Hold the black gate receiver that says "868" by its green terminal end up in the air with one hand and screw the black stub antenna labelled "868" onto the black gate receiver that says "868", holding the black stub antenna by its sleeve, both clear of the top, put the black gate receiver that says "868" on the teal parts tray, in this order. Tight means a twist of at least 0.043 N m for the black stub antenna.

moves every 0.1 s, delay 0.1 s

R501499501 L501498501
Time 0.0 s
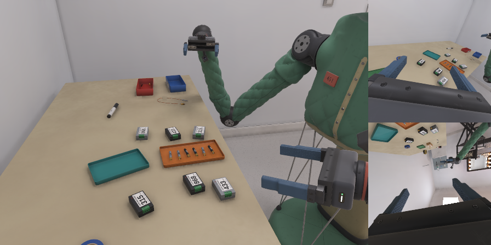C528 R516565509491514401600503492110e565672585 L542578352417515553554503584110e680654319

R501497501 L501497501
R501492501e500494499 L501492501e497494500
R501486501e501487498 L501485501e498487501
R501479502e501481498 L501478501e498480501
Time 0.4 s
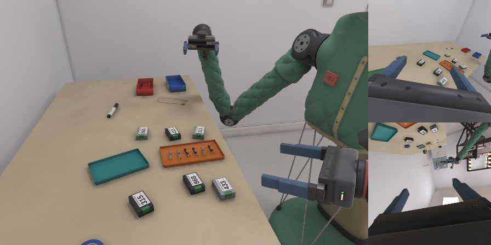C528 R516563509491514401600503492110e565671585 L541576352417515553554503584110e680654319

R501475502e499477499 L501474501e497477499
R501470501e495473501 L501470501e495474497
R500472501e496475500 L501472501e496475498
R500476501e499477499 L501476501e497477500
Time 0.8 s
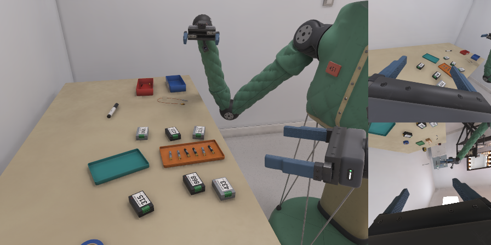C528 R516552509491514401600503492110e564661585 L542565352417515553554503584110e680644318

R501479501e501480498 L501478501e497479501
R501477501e500479499 L501477501e497479500
R501477502e500479499 L501477501e497479500
R501477502e500479499 L501477502e497478500
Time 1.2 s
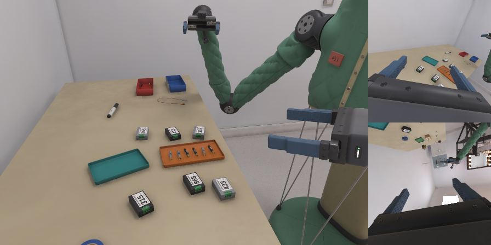C528 R516542509491514401600503492110e564650586 L542556352417515553554503584110e680632318

R501477501e500479498 L501477502e497478500
R501477501e500479498 L501476501e497478500
R501477501e500479498 L501476501e496478500
R501478501e500479499 L501477501e497479500
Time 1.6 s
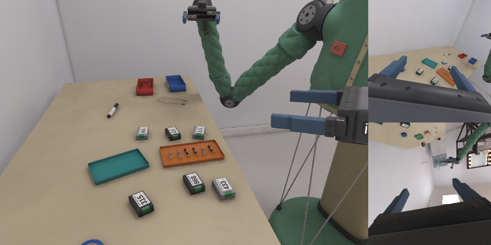C528 R516533509491514401600503492110e564640585 L542546352417515553554503584110e680623318

R501478501e500479499 L501478501e497479500
R501480502e502481498 L501480501e498480502
R501485502e505485497 L501485501e499484504
R501492501e504492497 L501491501e498491503
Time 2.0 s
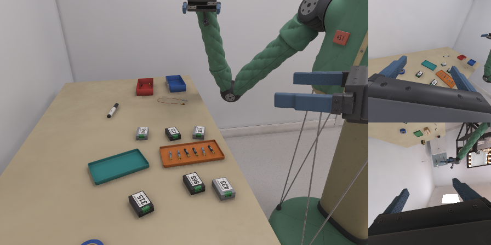C528 R516525509491514401600503492110e565632585 L542539352417515553554503584110e680615319

hold
hold
hold
hold
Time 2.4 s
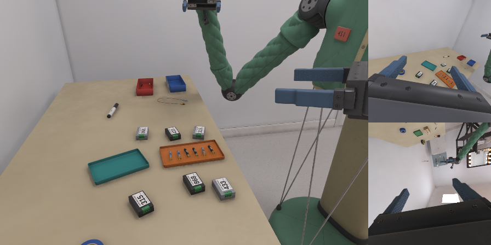C528 R516525509491514401600503492110e565632585 L541538352417515553554503584110e680615319

hold
Re502496511
R501498502e506491528
Re509486538
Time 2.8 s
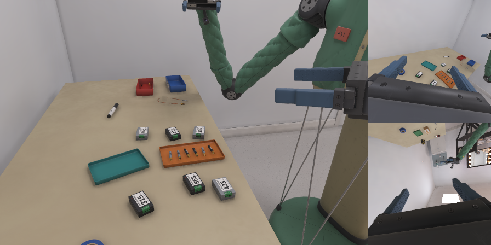C528 R516525509491514401600503492110e566630590 L542538352417515553554503584110e680615319

Re510484540 L501498502
Re510483538
Re509482538
Re509479538
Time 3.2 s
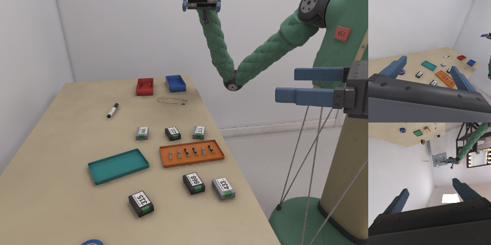C528 R516525509491514401600503492110e570625603 L542538352417515553554503584110e681615319

Re509478536
Re509476535
Re509476533
Re508474532
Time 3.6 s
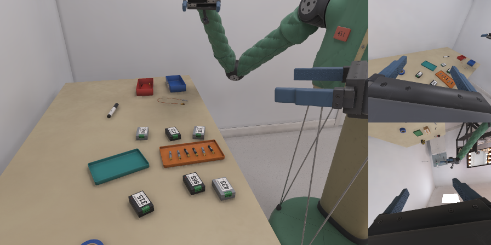C528 R516525509491514401600503492110e575613622 L542538352417515553554503584110e680615319

Re508473531
Re508472530
Re507470528
Re506475523
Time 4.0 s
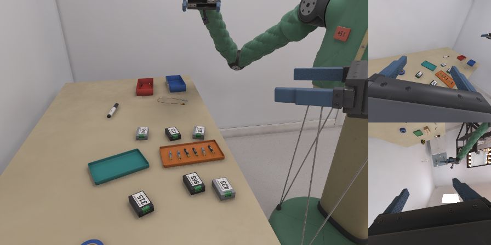C528 R516525509491514401600503492110e578605632 L542538352417515553554503584110e680615319

hold
hold
hold
R503515489506498501460 L495513507496503497460
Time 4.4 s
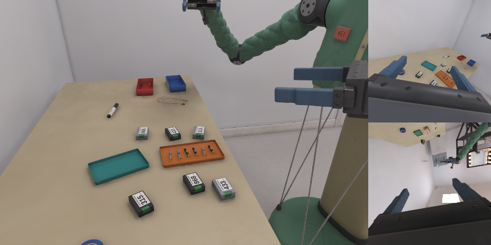C528 R516525509491514401600503492110e581598638 L541538352417515553554503584110e680615319

R504532478513497501460 L490528516492505494500
R505543472517496501460 L486538521490507491500
R505547471518496501460 L485542523489508490500
R505549472519496501460 L485543523489508490500
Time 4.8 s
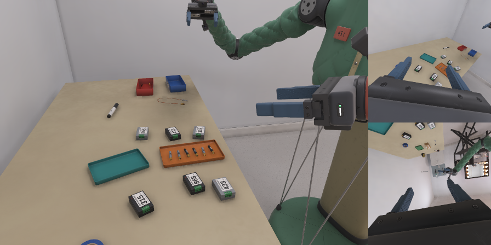C528 R517541498496535406600505498067e575589641 L536553360424531557562507578070e677610316

R505550473519496501460 L486543523489508490500e479494495
R505551474518496501473 L486543523488508490500e474495497
R505552474517496501500 L485543523488508490500e471496499
R504550475516496501500 L485542523488508490500e469496500
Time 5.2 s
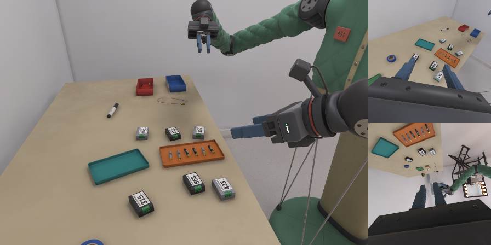C528 R519563487501557418600506505020e564586636 L529572370437551559572510569070e669608314

R505551476516496501500 L486543523488508489500e467498503
R505551477516496501500 L486543522488509489500
R504550478516497501500 L486542522489508490500
R504552477516497501500 L485543523488508490500
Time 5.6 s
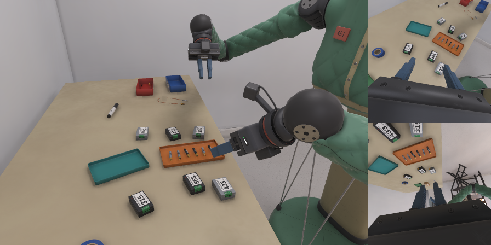C528 R520585477505574433599505512020e555592624 L522590379453569555581509558070e656607315

R504552478515496501500 L485543522488508490500
R504552479514496501500 L486541522488508490500
R503551480514497501500 L486541521489508490500e461505516
R504551480514497502500 L486541522488508490500e459506518
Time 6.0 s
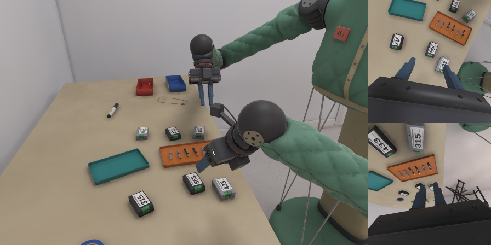C528 R521608468507586450598502518020e549600610 L516609388470583547588505546070e642608320

R503548482513497501500 L486538520489508491500
R503541485511498501500 L489532517490507492500
R502531488508498501500 L492524513493505494500
R503518493505499501500 L496513508496503497500
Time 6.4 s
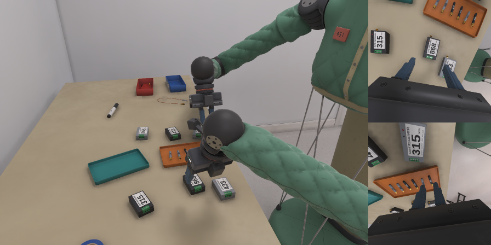C528 R521626461508593465598500522020e546606599 L510623396485591537593500537070e629609326

hold
R501499501
hold
hold
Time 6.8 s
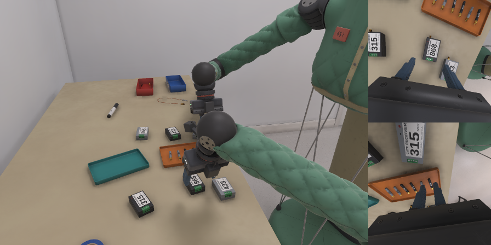C528 R522627460507594467598500522020e545607598 L510624396486592537593500536070e628609326

hold
R501498500
L501498500
hold
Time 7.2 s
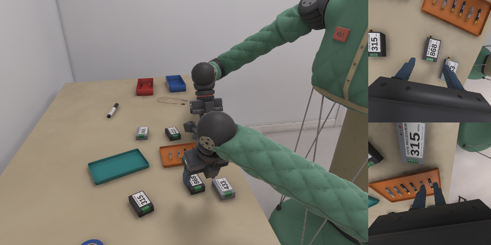C528 R522627460507594467598500522020e545606598 L510624396486592537593500536070e628609326

hold
hold
Le496495499
Re501504495 L501498501e495484490
Le494474483
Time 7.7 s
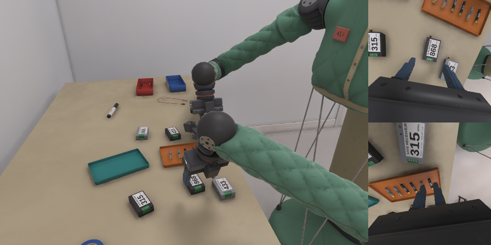C528 R522627461507594467598500522020e546607598 L510624396486592537593500536070e628606324

Le494471481
Le494471483
R501498500 L501498500500500500500e493471485
Le493471486
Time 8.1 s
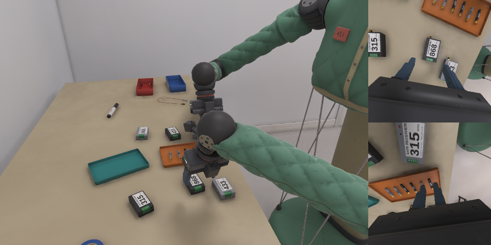C528 R522627460507594467598500522020e546607597 L510624396486592536593500536070e627594316

L501498500e492471487
Le493478491
L501498500
hold
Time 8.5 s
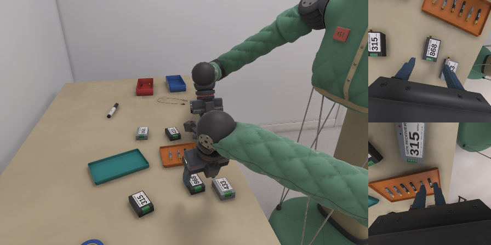C528 R522627460507594467598500522020e546607597 L510624396486592536593500536070e626584311

hold
hold
R502506494500497500500 L499510505500500500488
R503513489500495500500 L498520510
R503517488500496500500 L497525512
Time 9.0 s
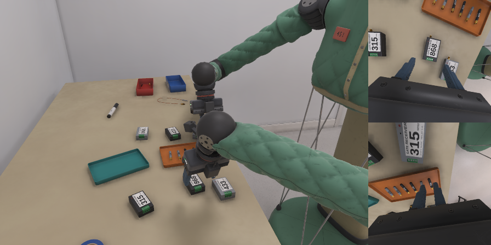C528 R522628460508594467597500523020e546608597 L510625397486592536593500536062e625585312

R503515491500498500500 L497520509
R503512494 L498516508
R502509497 L500511506
R502507498 L500508505
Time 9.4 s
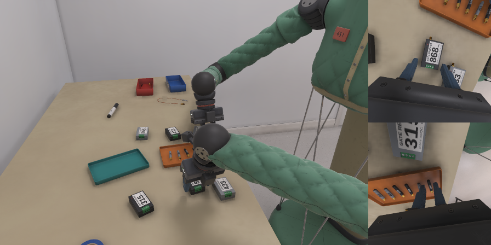C528 R523635455510594467596500527020e546611593 L508636401486592536593500536058e624590315

R502505498 L500506504
R501502499
hold
hold
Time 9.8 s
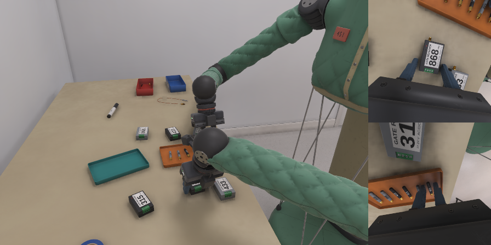C528 R523637454509594467596500527020e547612592 L508638402486592536593500536058e623591316

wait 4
R501498501
hold
hold
hold
R501499500500500500480 L501498501500500500460
L501498501500500500460
L501499501500500500460
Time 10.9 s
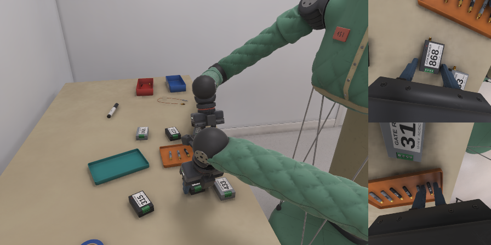C528 R523637455509594467596500527020e547612593 L508638402486592536593500536058e623591316

L501499500500500500460
L501499500500500500490
L501499500500500500490
R501494501 L501496501500500500490
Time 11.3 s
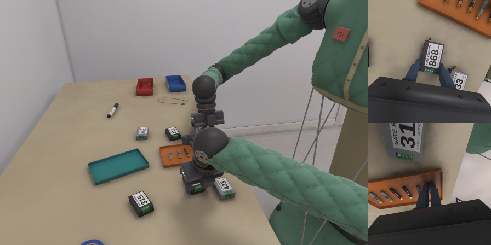C528 R523637455509594467596500527007e547612592 L508638402486592537593500536044e624591316

R501486501 L501491501
R500476500499499502500 L501484501
R500468497497498506500 L502478500
R500466495496496510500 L506472502500499499500
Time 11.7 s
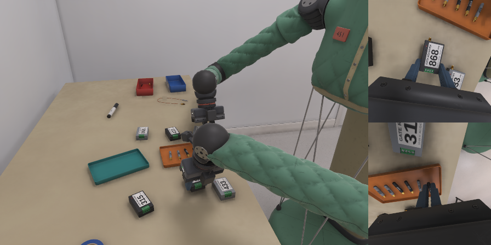C528 R523631454508594466596502528007e545610592 L508634402486592537593500536044e623590315

R500470494494495513500 L512468505501498498500
R498476493493495516500 L519469508501497498500
R498481492492495517500 L526473511502496497500
R499484492492495516500 L530478514502495496500
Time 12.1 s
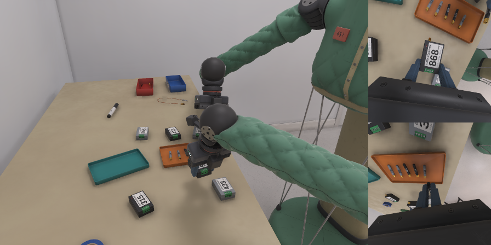C528 R522620452492591459591523533007e543607593 L514622404487592537592498539044e624586313

R499485492492495516500 L532479514502495495500
R499485492493495516500 L532479514502495495500
R499485493493495516500 L532479514503495495500
R499484492492495516500 L532480514503495495500
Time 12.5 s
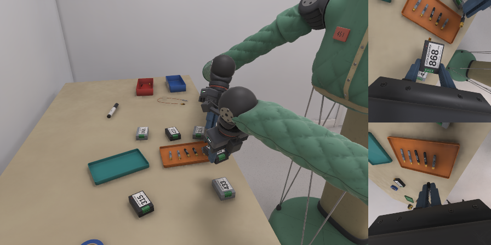C528 R521613448474581447579550536007e544606596 L528613411490591539588489547044e629584309

R500484492492495516500 L528482512502496496500
R501484491493495516500 L524484512502496497500
R502483489492495517500 L519486512502497497500
R505486487493495514500 L511490512501498498500
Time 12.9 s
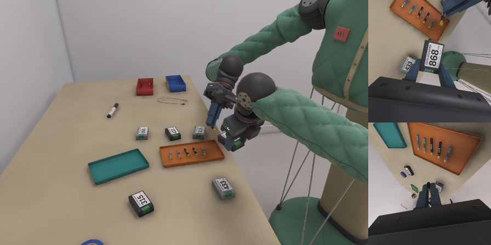C528 R521607444462569438564568536007e546607598 L538607415492591541584484551044e632582308

R507491485496497509500 L502494512
R507495488498499504500 L499496510
R504497494499500501500
hold
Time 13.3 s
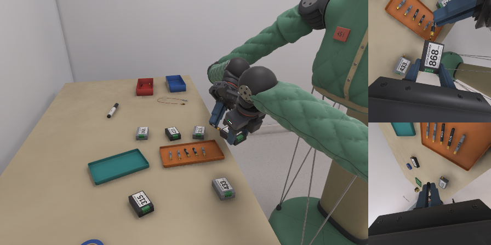C528 R523605439457561433555576534007e547610595 L539605419493591541584483552044e629583309

hold
hold
R500499501
R499500501501501501500
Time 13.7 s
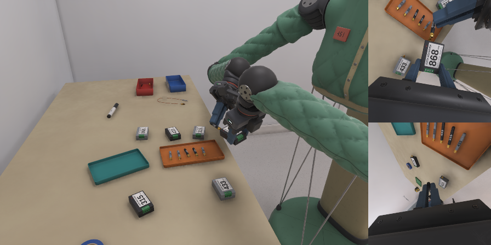C528 R523604439457561433555576534007e547611595 L539605419493591541584483552044e629583309

R500499500
R501499498
R502498498
R502499498
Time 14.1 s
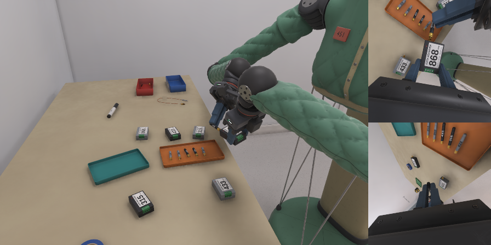C528 R523605438456561434555576534007e547611593 L539605419493591541584483552044e629583309

R502499499
R502499499
hold
R502498500
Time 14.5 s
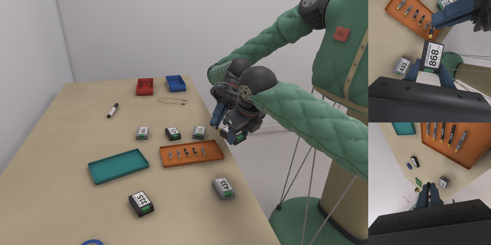C528 R523605437456561434555576534007e547612593 L539605419493591541584483552044e629583309

hold
hold
R501499500501500497500 L501499501499499502500
R501499500504500494500 L500500501497500504500
R501498500506500490500 L500500501495500507500
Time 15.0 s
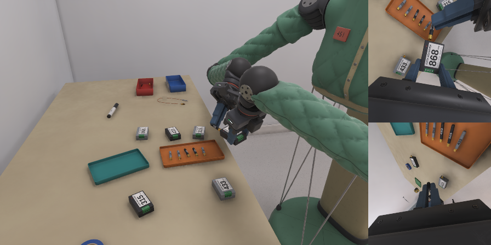C528 R524605437458563435557574535007e546611592 L539605419491591541584485552044e630583309

R501498500508500487500 L500500500494500509500
R501498500509500485500 L500500500493500510500
R501498500510500484500 L500500501493500511500
R501498501511500483500 L501500501492500511500
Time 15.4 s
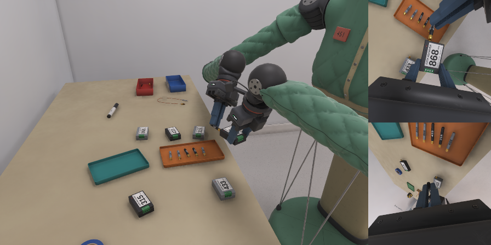C528 R523605437471577443569558543007e540607587 L539606419479592533585501553044e631582308

R501498500511500483500 L501500501492500512500
R501498500511500483500 L500500500492501512500
R501499500511500483500 L500501501492501511500
R501498500510500483500 L500500501492500511500
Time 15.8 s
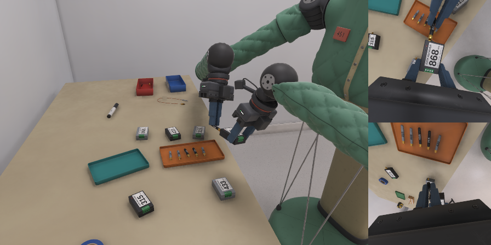C528 R523604437495591459581528551007e531602576 L538606418461589521582524551044e632583308

R501499500510500483500 L500501501492500511500e501501500
R501498500511501483500e492499475 L500501501492501512500
R501498500511501483500 L500500501493501511500
R501499500510500483500e488490482 L500501501493500511500
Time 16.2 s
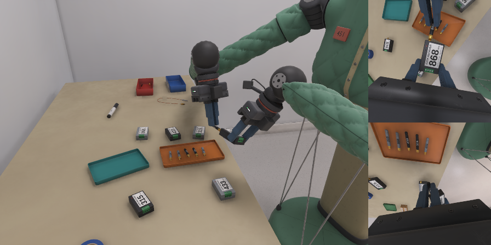C528 R523604437518595473585498553007e528601567 L538607418446583512576543548044e634584308

R500498500508500486500e485480490 L500500501493500509500
R500498502505500491500e488481497 L500500501496501506500
R499498504e492485502 L501499502498501502500
Re497493503
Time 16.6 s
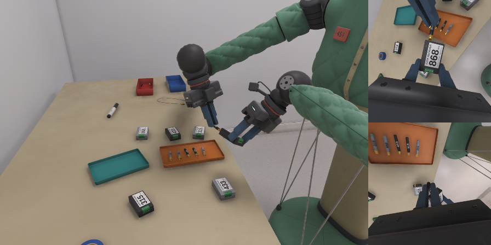C528 R523604437532593481583482553007e523594565 L538607418438578508572553545044e635585308

hold
L501499500
hold
R501499501500500500500
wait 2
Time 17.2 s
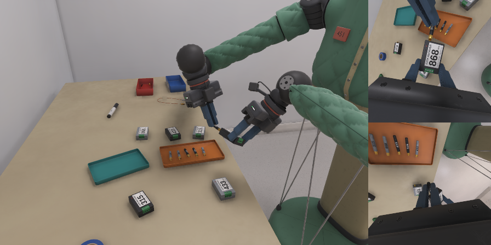C528 R523605437532593481583482553007e523593566 L538607418438578508572553544044e635585308

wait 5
R501498501500500500513
hold
hold
hold
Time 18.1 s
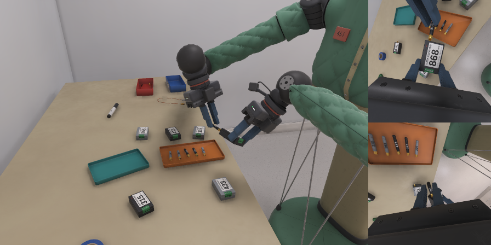C528 R523604437532593480583482552020e523593566 L538607418438578507572553544044e635585308

hold
R501500501496502499500 L500502501505501501500
R500502501491504496500 L500507502512502501500
R501503501487505494500 L500511503517502501500
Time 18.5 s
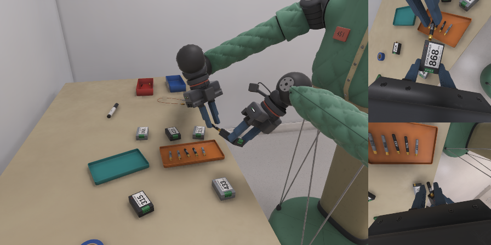C528 R523605437534591474584483551020e525595569 L538609418438577514573550547044e639586307

R502502500485505493500 L499512503519502502500
R503502499484506492500 L498512504519503502500
R504503498484506492500 L498512505520503502500
R504503497485506493500 L498511506520503502500
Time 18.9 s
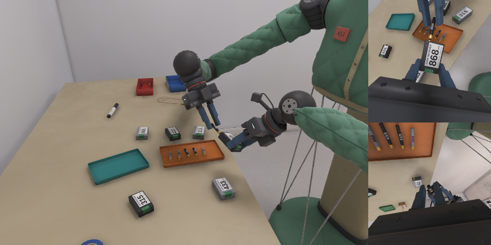C528 R524606437540579453586485548020e533604578 L537614420438569536574537557044e652588304

R503502497485505493500 L499511506519503502500
R503501496484506492500 L499510507519503502500e516503499
R503500496484506492500 L499509508519503502500e512502499
R503500497483496503500 L499507507515502502500e507502500
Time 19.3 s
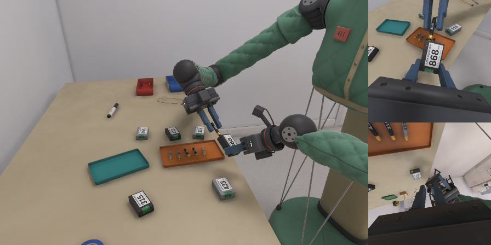C528 R525607435543562434589486544020e543613583 L536619422438555556576522561044e660590304

R502499499480482520500
R501498500478474531500
R501499501478471535500 L501499501
R501499501477470536500
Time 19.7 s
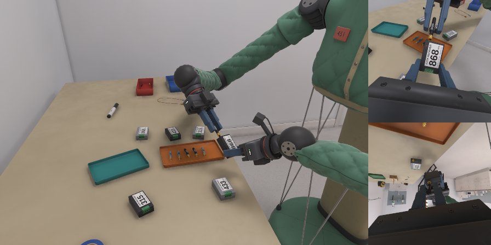C528 R526608434543557430566532567020e546616584 L536620423438551560576519562044e661590304

R501499501478470536500
R501499502477470536500
R500498502477471536500
R500499501477470536500e502505494
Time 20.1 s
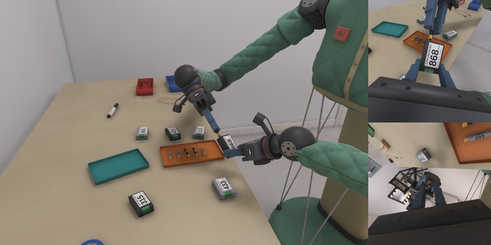C528 R526608434543557430508575566020e547617583 L536620423438551560576519562044e661590304

R501498501478471536500
R501499501478470536500
R501499501478471536500
R500499501483478527500
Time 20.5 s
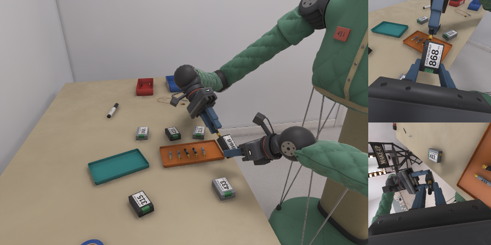C528 R526608434543557430451580536020e547618583 L536620423438551560576519562044e661590304

R501498501492489513500
R501498501
hold
hold
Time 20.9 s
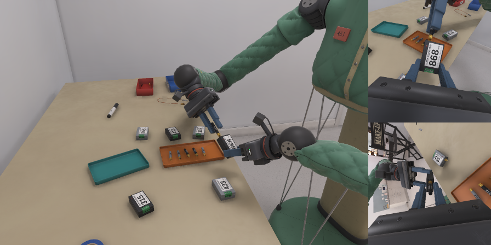C528 R526607434543558431434572519020e547618582 L536620423438551560576519562044e661590304

hold
hold
L501499502
hold
hold
R500499501500500500480
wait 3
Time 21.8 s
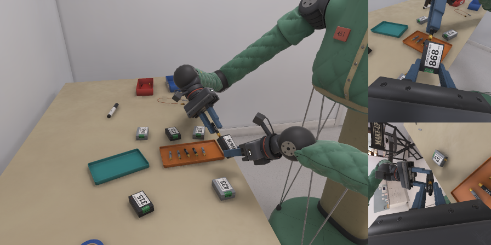C528 R525608434543558431434572519008e547618582 L536620423438551560576519562044e661590304

hold
R501499501506508490500
R501499502516521474500
R501500502522530464500e500501498
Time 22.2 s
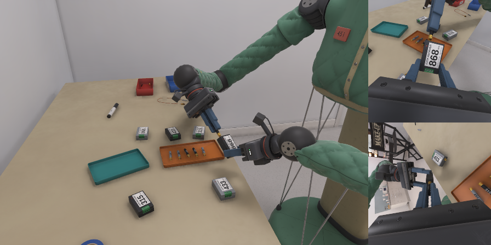C528 R525608434543558431438575524008e547618582 L536620423438551560576519562044e661590304

R501499502524533461500
R501499501525533460500
R501499501526534459500
R501499501525533459500
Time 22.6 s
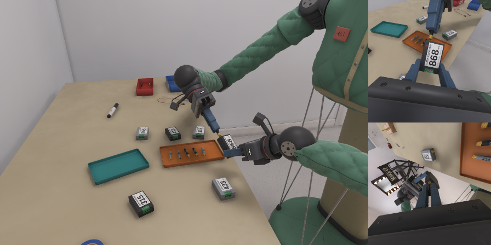C528 R526608434543557430512573568008e547617583 L536620423438551560576519562044e661590304

R501499501525533459500
R501499501526533459500e498499497
R501499501526533460500
R501499501525533460500
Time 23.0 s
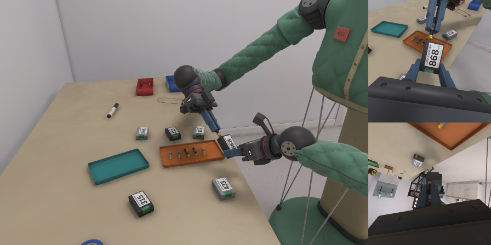C528 R525608434543557430574521563008e546616584 L536620423438551560576519562044e661590304

R501499501526534459500
R501499501525533460500 L501498501500500500500
R501499501526533459500
R501499501526533460500
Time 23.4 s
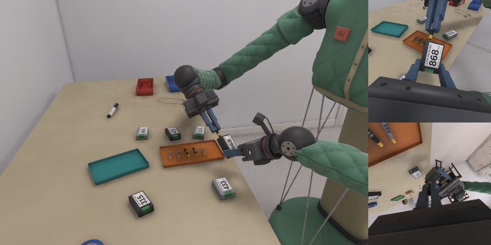C528 R526608434543557430588455517008e545614585 L536620423438551560576518562044e661590304

R501499501525533460500e498499498
R501499502525533460500
R501499502525533460500
R500498501526532460500 L500498502
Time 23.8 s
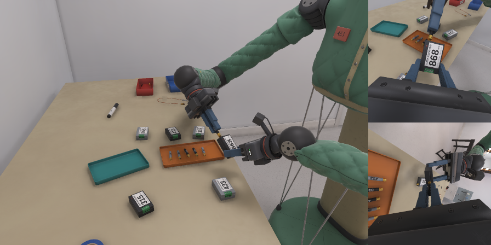C528 R526608434543557430543419460008e544613586 L536620423439552560576518562044e661590304

R500499501526533459500
R501499501525533460500
R501499501525533460500
R501499501525532460500e497499497 L501498501
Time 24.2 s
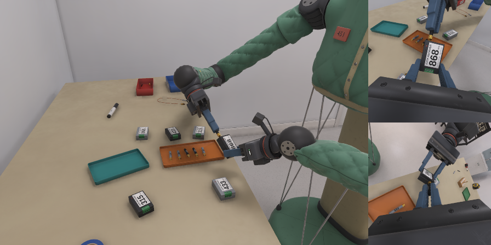C528 R525608434543557430470436429008e543611587 L536620423439551560576518562044e661590304

R501499501525533460500
R501499501526534459500
R501498501526534459500
R501499501525533459500
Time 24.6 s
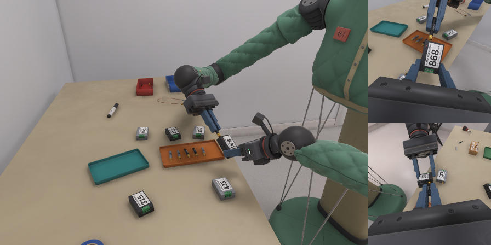C528 R525608434543558430416496445008e542609588 L536620423439551560576519562044e661590304

R501499501524532460500
R501499501519525469500
R501499501509512485500
hold
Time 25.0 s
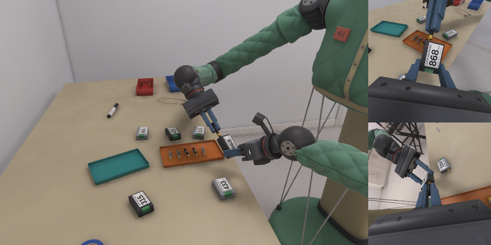C528 R525608434543557430413546484008e541607588 L536620423439552560576519562044e661590304

R501499501500500500500
R501498501500500500510
R501499501500500500509
R501499501
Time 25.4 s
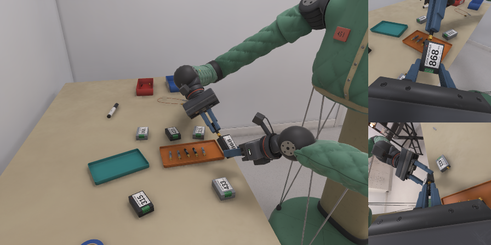C528 R526608434543557430414550488018e541607589 L536620423438551560576519562044e661590304

R501498501494491510500
R501498501484479526500
R500499501477470537500
R501499501475467540500e505509493
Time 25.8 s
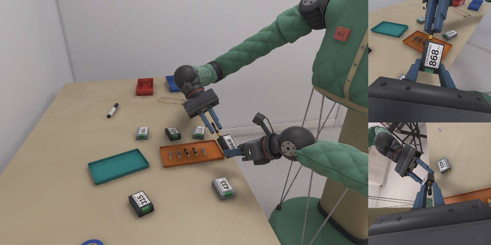C528 R526608434543558430410526466017e541608588 L536620423438551560576519562044e661590304

R501499501475467540500
R501499501474467540500
R500498501474466541500
R501498501475467540500
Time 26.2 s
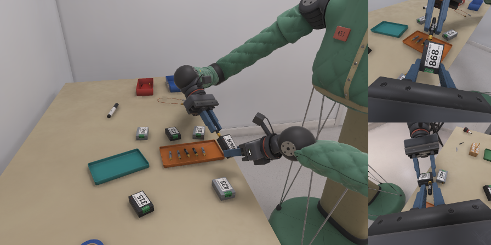C528 R526608434543557430434468433017e543610587 L536620423438551560576519562044e661590304

R501499501475467540500
R501499501475467540500
R501499501474467541500
R501499501475467540500
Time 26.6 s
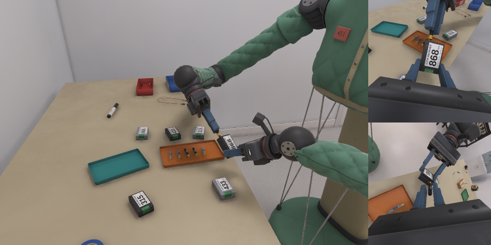C528 R526608434543558430510420440017e544612586 L536620423438551560576519562044e661590304

R500499501475467540500
R500498501475467540500e502507493
R501499501475467540500
R501499501475467540500
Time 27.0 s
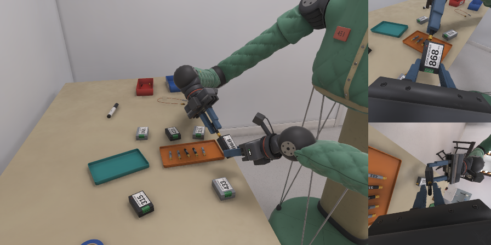C528 R526608434543558431574433490017e545615585 L536620423438551560576519562044e661590304

R500498501475467539500
R501498501474466540500
R501499501475467539500
R501499501474467540500
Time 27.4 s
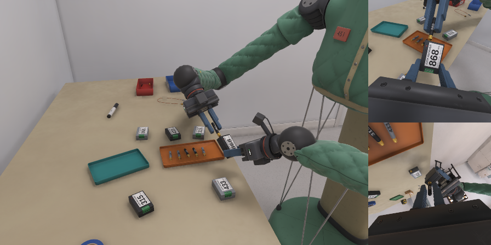C528 R525608434543558431590480540017e545615584 L536620423438551560576519562044e661590304

R501499501474467541500
R501499501475467540500
R501498501475467540500
R500498501475467540500
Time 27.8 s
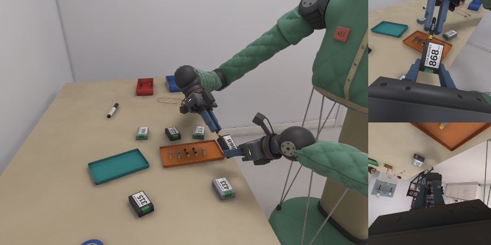C528 R526608434543557430554546571017e546617583 L536620423438551560576519562044e661590304

R500499501475467540500e502505494
R500499501475467540500
R501499501475467540500
R501498501475467540500
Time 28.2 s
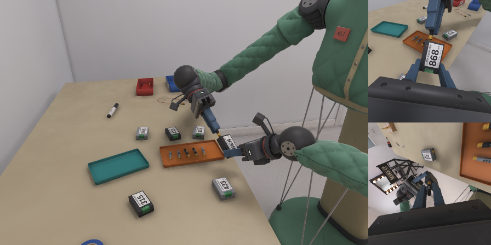C528 R525608434543557430474582551017e547618582 L536620423438551560576519562044e661590304

R501499501481475531500
R501499501490487515500
hold
hold
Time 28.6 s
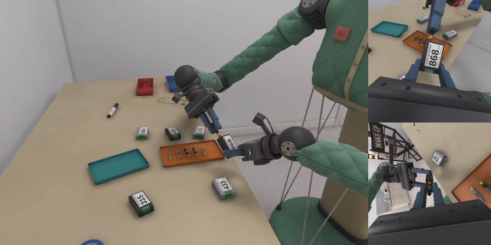C528 R526608434543557430436574521017e548618582 L536620423438551560576519562044e661590304

R501499502500501500483
hold
hold
R500498501
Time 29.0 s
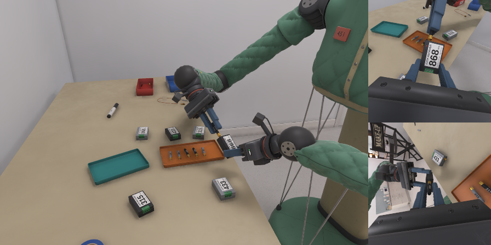C528 R526608434543557430436574521008e548618583 L536620423438551560576519562044e661590304

hold
R500498501506508490500
R501499501516521475500
R501499501523530464500e499500497
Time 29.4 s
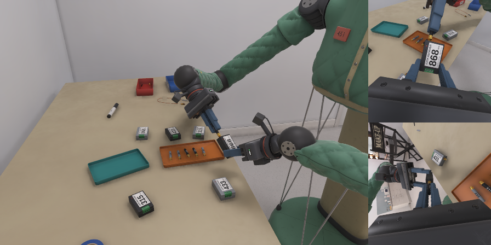C528 R526608434543557430440576526008e548618582 L536620423438551560576519562044e661590304

R500498501525533460500
R500499501525533460500
R500499501525533460500
R500499501525533460500
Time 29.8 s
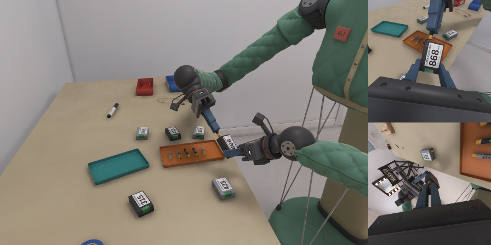C528 R526608434543557430514572568008e547617583 L536620423438551560576518562044e661590304

R500499501526534460500
R501499502526534460500
R501499502525533460500
R501499502525533460500e499500498
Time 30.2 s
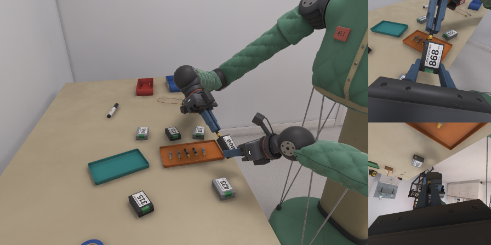C528 R526608434543557430576519563008e546616584 L536620423439551560576518562044e661590304

R501499501526534459500
R501499501526533460500
R501499501526533460500
R501499502525533460500
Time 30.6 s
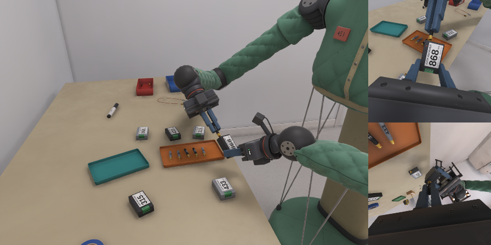C528 R525608434543557430587454516008e545615584 L536620423439551560576519562044e661590304

R501499502525533459500
R501499502525533460500
R501499501526532460500
R502499501526533459500e497498497
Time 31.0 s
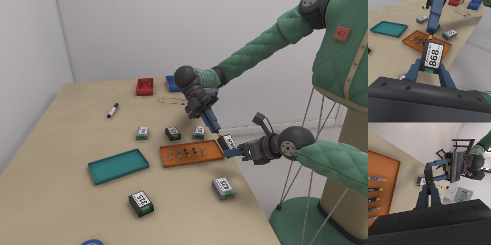C528 R525608434543557430541419459008e544613586 L536620423439551560576519562044e661590304

R502499501525532460500
R502499502525532460500
R501498501525532460500
R501498501525533460500
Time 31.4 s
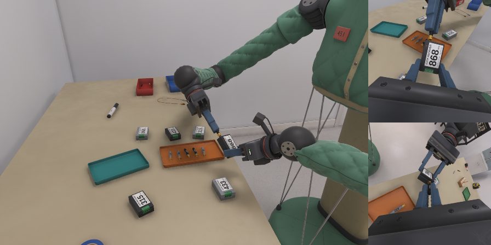C528 R525608434543557430478432430008e544612586 L536620423439551560576519562044e661590304

R502498501526533459500
R502499501525533459500
R501498501525533460500e497499498
R501498501525533460500
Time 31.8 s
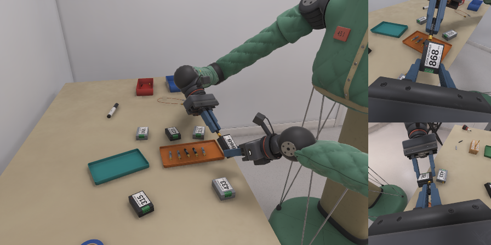C528 R526608434543557430416497446008e542609588 L536620423438551560576519562044e661590304

R501498501524532460500
R501498501519525469500
R501499501509512486500
R501499501502503496500
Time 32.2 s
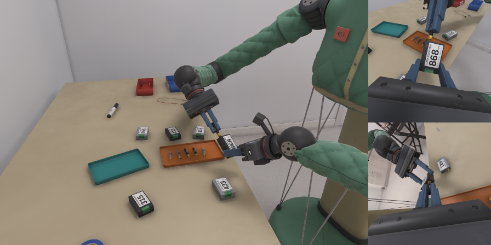C528 R526608434543558431414549488008e541608588 L536620423438551560576519562044e661590304

hold
R500498501500500500510
R501498501500500500509
hold
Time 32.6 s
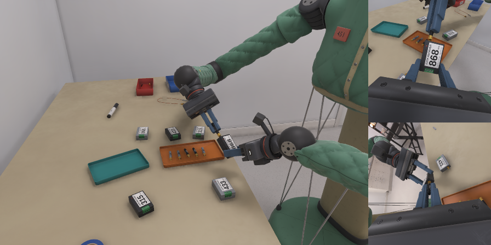C528 R526608434543558430414550489018e541608588 L536620423438551560576519562044e661590304

R501499501493492510500
R500499501484479526500
R501499501478470536500
R501499501475467539500
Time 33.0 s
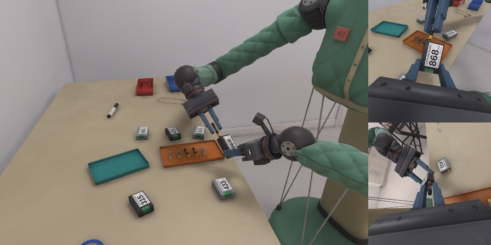C528 R526608434543557430410534473017e541608588 L536620423438551560576519562044e661590304

R501499501474467540500
R500498501475468540500
R501498501475467540500
R501498501475467540500
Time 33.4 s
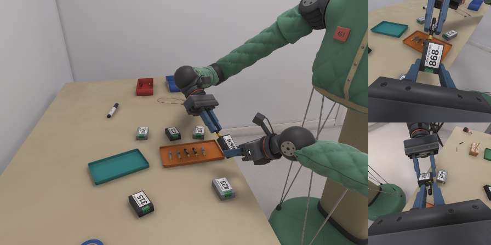C528 R525608434543557430439461431017e543611587 L536620423438551560576519562044e661590304

R501499501475467540500
R501499501475468539500e504508493
R501499501474467540500
R501499501474467541500
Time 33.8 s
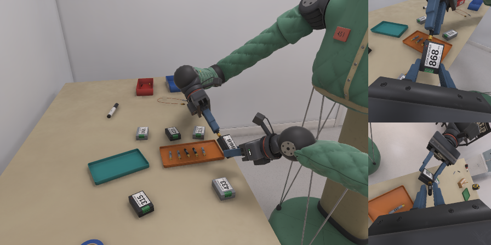C528 R526608434543557430507421440017e544613586 L536620423438551560576519562044e661590304

R500498501475467541500
R500499501475467540500
R500499501475467539500
R501499501475468539500
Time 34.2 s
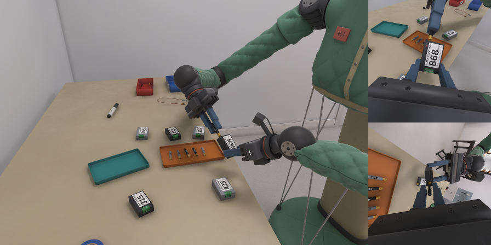C528 R526608434543557430572431488017e545614585 L536620423438551560576519562044e661590304

R501498501475468540500
R501498501475467540500
R501498501475467540500
R501499501475467540500
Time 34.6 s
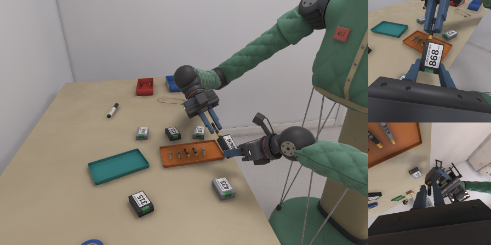C528 R526608434543557430590478537017e545615584 L536620423438551560576519562044e661590304

R501499501475468539500e503506493
R501499501475467540500
R501499501475467540500
R500498501475467540500
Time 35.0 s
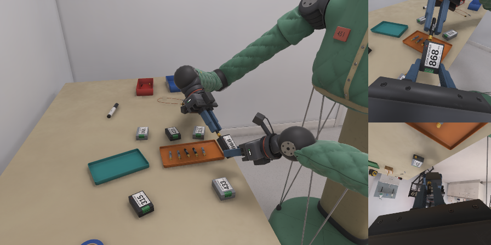C528 R526608434543557430557543570017e547617583 L536620423438551560576519562044e661590304

R500499501475467540500
R500499501475467540500
R501499501475467540500
R501498501475467540500
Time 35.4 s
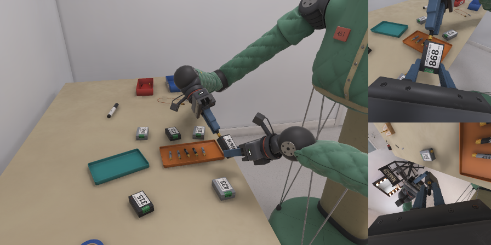C528 R526608434543557430478582553017e547618582 L536620423438551560576519562044e661590304

R501498501481475530500
R501499501491488514500
hold
hold
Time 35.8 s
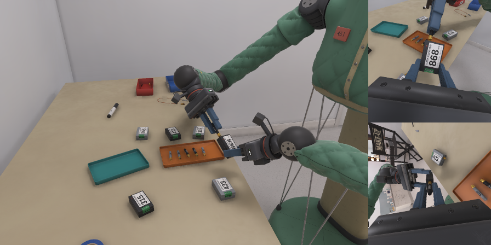C528 R526608434543557430439576524017e547618582 L536620423438551560576519562044e661590304

R500498501500500500483
hold
hold
hold
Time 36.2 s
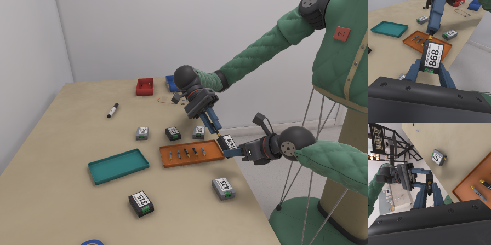C528 R526608434543557431439575524008e547618582 L536620423438551560576519562044e661590304

hold
R501499502506508491500e501503496
R501499502515521476500
R501499501522529465500
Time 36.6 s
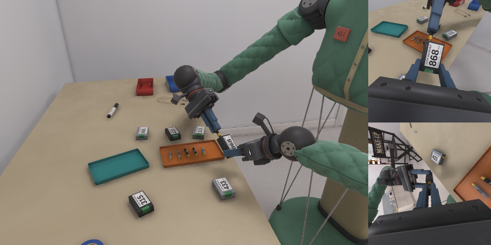C528 R526608434543557430455580539008e548619582 L536620423439551560576519562044e661590304

R501499501524531462500
R501499501523531463500
R501499501524532462500
R501499501524532462500
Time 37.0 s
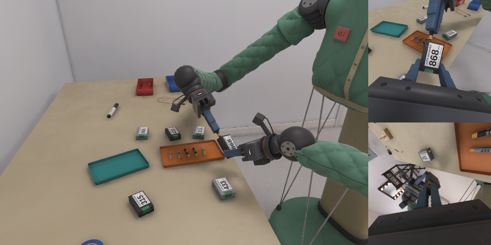C528 R526608434543557430523568570008e547617583 L536620423439551560576519562044e661590304

R501499501524532461500
R501499502524531462500
R501499501524531462500e498499497
R501499501524532462500
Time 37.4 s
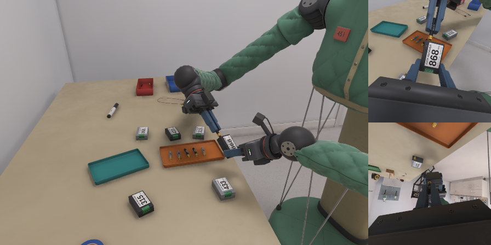C528 R526608434543557430574522563008e546616584 L536620423439551560576519562044e661590304

R501499501524531462500
R501499501524531462500
R501499501524531463500
R501499501524531462500
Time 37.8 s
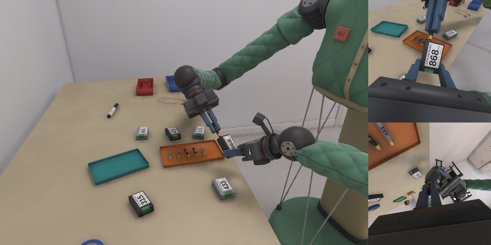C528 R526608434543557430589459521008e546615584 L536620423439551560576518562044e661590304

R501499501524531462500
R501499501524531462500e498499497
R501499502524531462500
R501499502524531462500
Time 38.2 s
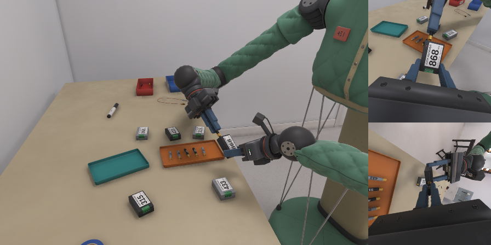C528 R526608434543557430543419460008e545614585 L536620423439551560576518562044e661590304

R501499501524531462500
R501499501525532461500
R501499501524532461500
R501499501524531461500
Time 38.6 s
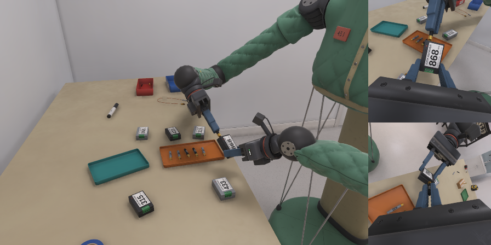C528 R526608434542557430474434430008e544612586 L536620423439551560576519562044e661590304

R501499501524531461500
R501498501524531462500e497499497
R501498501524532461500
R501499501519525469500
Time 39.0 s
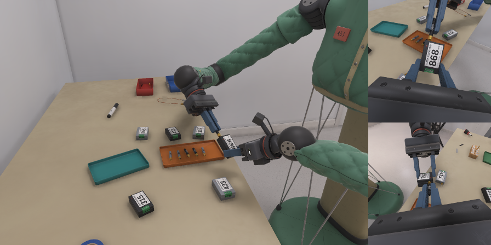C528 R526608434543557430420488441008e543611587 L536620423438551560576519562044e661590304

R501499501513517479500
R501498501509512486500
R501498501507509488500
R501499501507509489500
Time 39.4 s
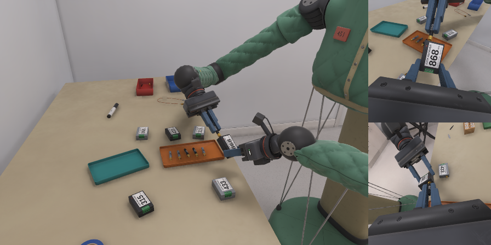C528 R526608434543558430410517459008e542609587 L536620423439551560576518562044e661590304

R501499501507509488500
R501499501505507491500
R501499501
hold
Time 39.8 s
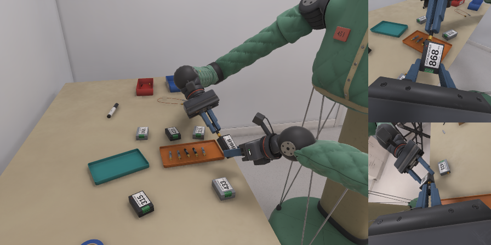C528 R526608434543557430410530469008e542609587 L536620423439551560576518562044e661590304

hold
R501499501500500500527
hold
hold
hold
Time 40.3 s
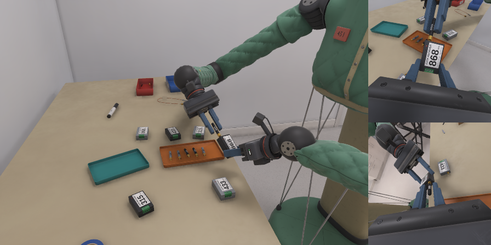C528 R526608434543558430410531470028e542609588 L536620423438551560576519562044e661590304

hold
hold
R499496504
R492487515
R485478527
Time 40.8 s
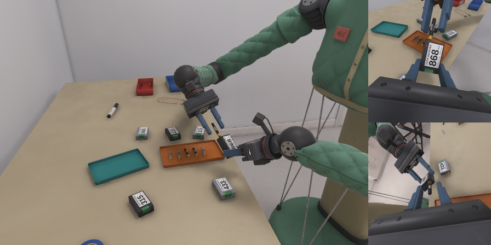C528 R524606436543558430410531470035e541608589 L536620423438551560576519562044e661590304

R483475536
R485478540 L498498502500498499500
R490483544 L485498504500493497500
R494489546 L471498505501488494500
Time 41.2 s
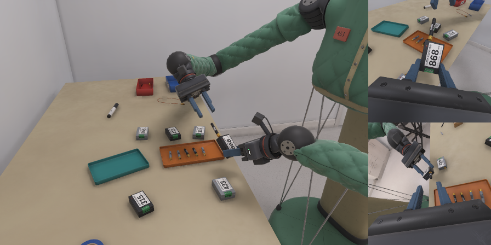C528 R518598450543558430410530470035e542602598 L535620423438552559575518564044e661590304

R496493549e517488536 L464498506501484492500
R498494547 L464498505500483492500
R499494546 L465498505500483492500e461526528
R499494543 L465498505500483492500e460522528
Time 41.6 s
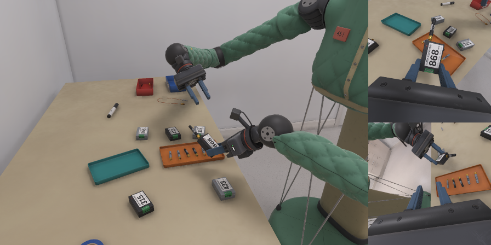C528 R517595472543557430410530470035e551593619 L518620426432559543559508581044e646605316

R499496536 L466497504501483492500
R500496528 L466497504501483492500
R501497514 L468498503500483492500
L468498503500483492500
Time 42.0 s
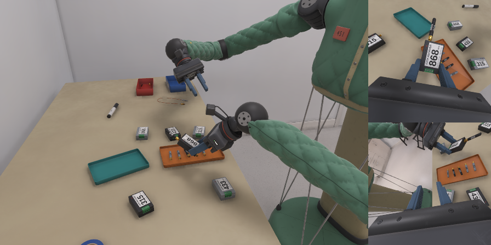C528 R516594484543557430410531470035e557587628 L504620428431567528539501592044e631612328

L468498504501483492500
L469498504501483492500
L470497504500483492500
L470496504500483492500e457498531
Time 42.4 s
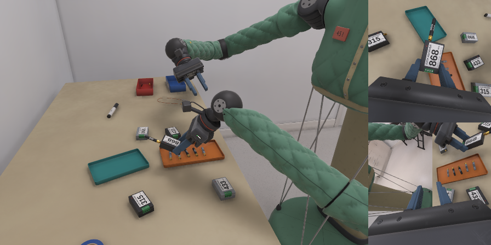C528 R516594484543557430410531470035e557587628 L492620429435574514518497598044e619615338

L471497504501484492500
R501499500 L470497504501484492500
L470498504500484492500
L470496505500483492500e457483528
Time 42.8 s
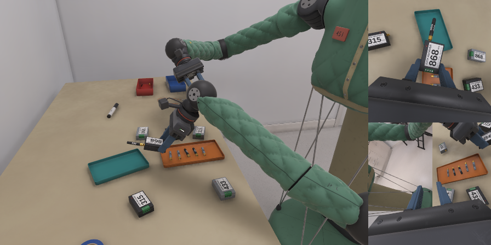C528 R516595484543557430410531469035e557588628 L477619432444583499491496600044e599614354

R502498499 L470497505501483492500e455469518
L469496504501484492500e454459513
L468497505501484492500e454456516
L469500505501484492500e459464523
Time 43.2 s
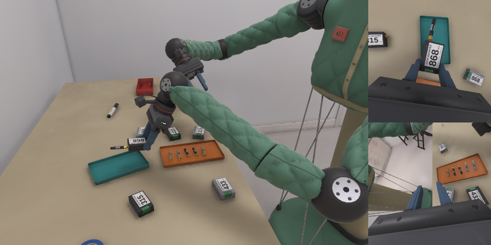C528 R516594484543557430410531469035e556588628 L465619434454588489470497595044e585603358

L472509505501485493500e465471526
L476518505501488494500e472481528
L485523502500493497500
L496523500500497499500
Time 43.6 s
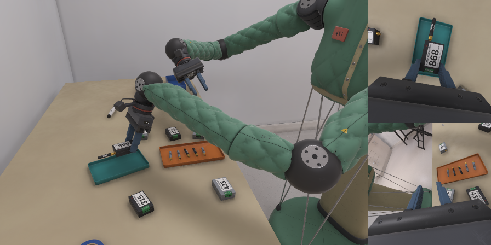C528 R516594484543557430410531469035e556588628 L454625436467592482452500588044e571591367

L501514499
hold
hold
hold
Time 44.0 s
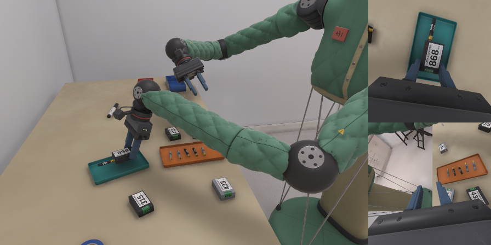C528 R516594484543557430410531470035e556587628 L453630436467592481451500587044e571592369

hold
hold
L502498498
R502498498 L502498497
hold
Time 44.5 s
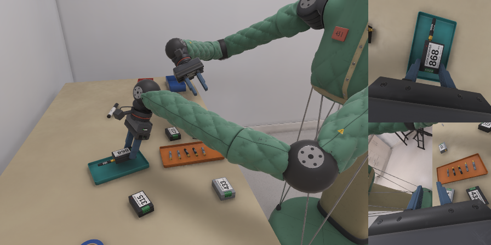C528 R516594484543557430410531469035e556588628 L453630436467592481451500587044e571592369

hold
hold
L502505500
L502511500
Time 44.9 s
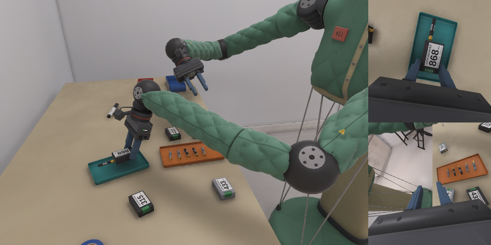C528 R516594484543557430410531469035e556588628 L453631435467592481451500587044e572593369

R501499499 L502514500
L501510500
L502507500
L502504500
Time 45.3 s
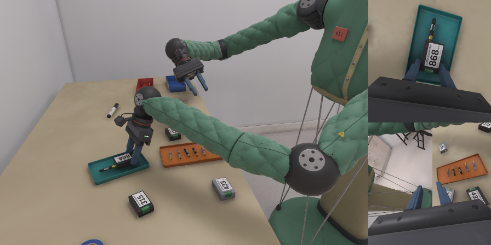C528 R516595484543557430410531469035e556588628 L453637436467592481451500587044e573595369

L501501500
L501500500
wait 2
L501500500500501499516
hold
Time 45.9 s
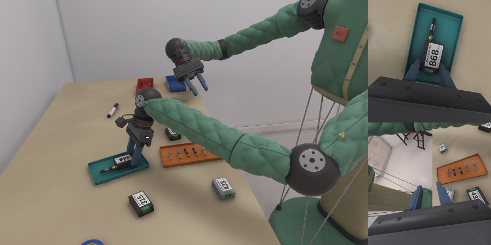C528 R516594484543557430410531469035e556588628 L453637436466592481451500587044e573595370

hold
L502499499501500500500
L502491499
L503478500
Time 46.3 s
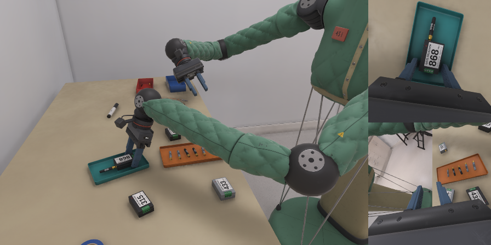C528 R516595484543557430410531469035e556588628 L454637436467592481451500587060e573595369

L505464503
L509458504
L512456506
L513456506e489476495
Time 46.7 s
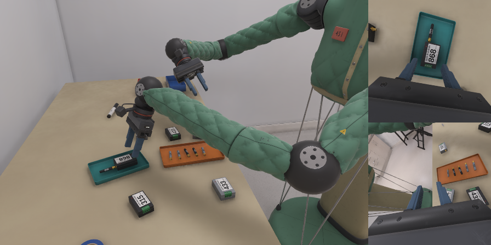C528 R516594484543557430410531469035e556588628 L455626437467592482451500587060e571591367

L513458506e488471493
L512464505e490477496
L509475504
L505488502
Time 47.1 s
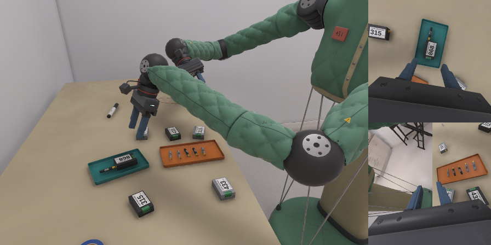C528 R516595484543557430410531469035e556588628 L460608440466592482451500587060e568581363

L502496500
hold
hold
hold
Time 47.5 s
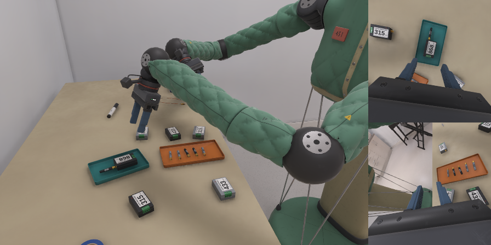C528 R516595484543557430410531469035e556588628 L461607440467593482451500587060e568581363

hold
hold
hold
hold
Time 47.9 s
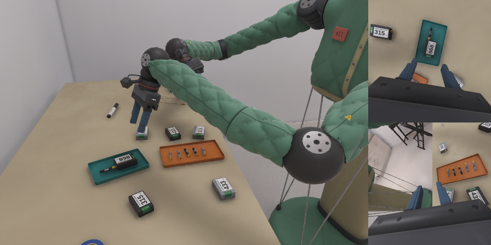C528 R516594484543557430410531469035e556588628 L461607440467593482451500587060e568581363

hold
hold
hold
hold
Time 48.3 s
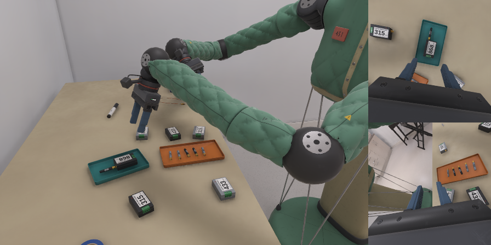C528 R516594484543557430410531469035e556588628 L461607440467593482451500587060e568581363

done
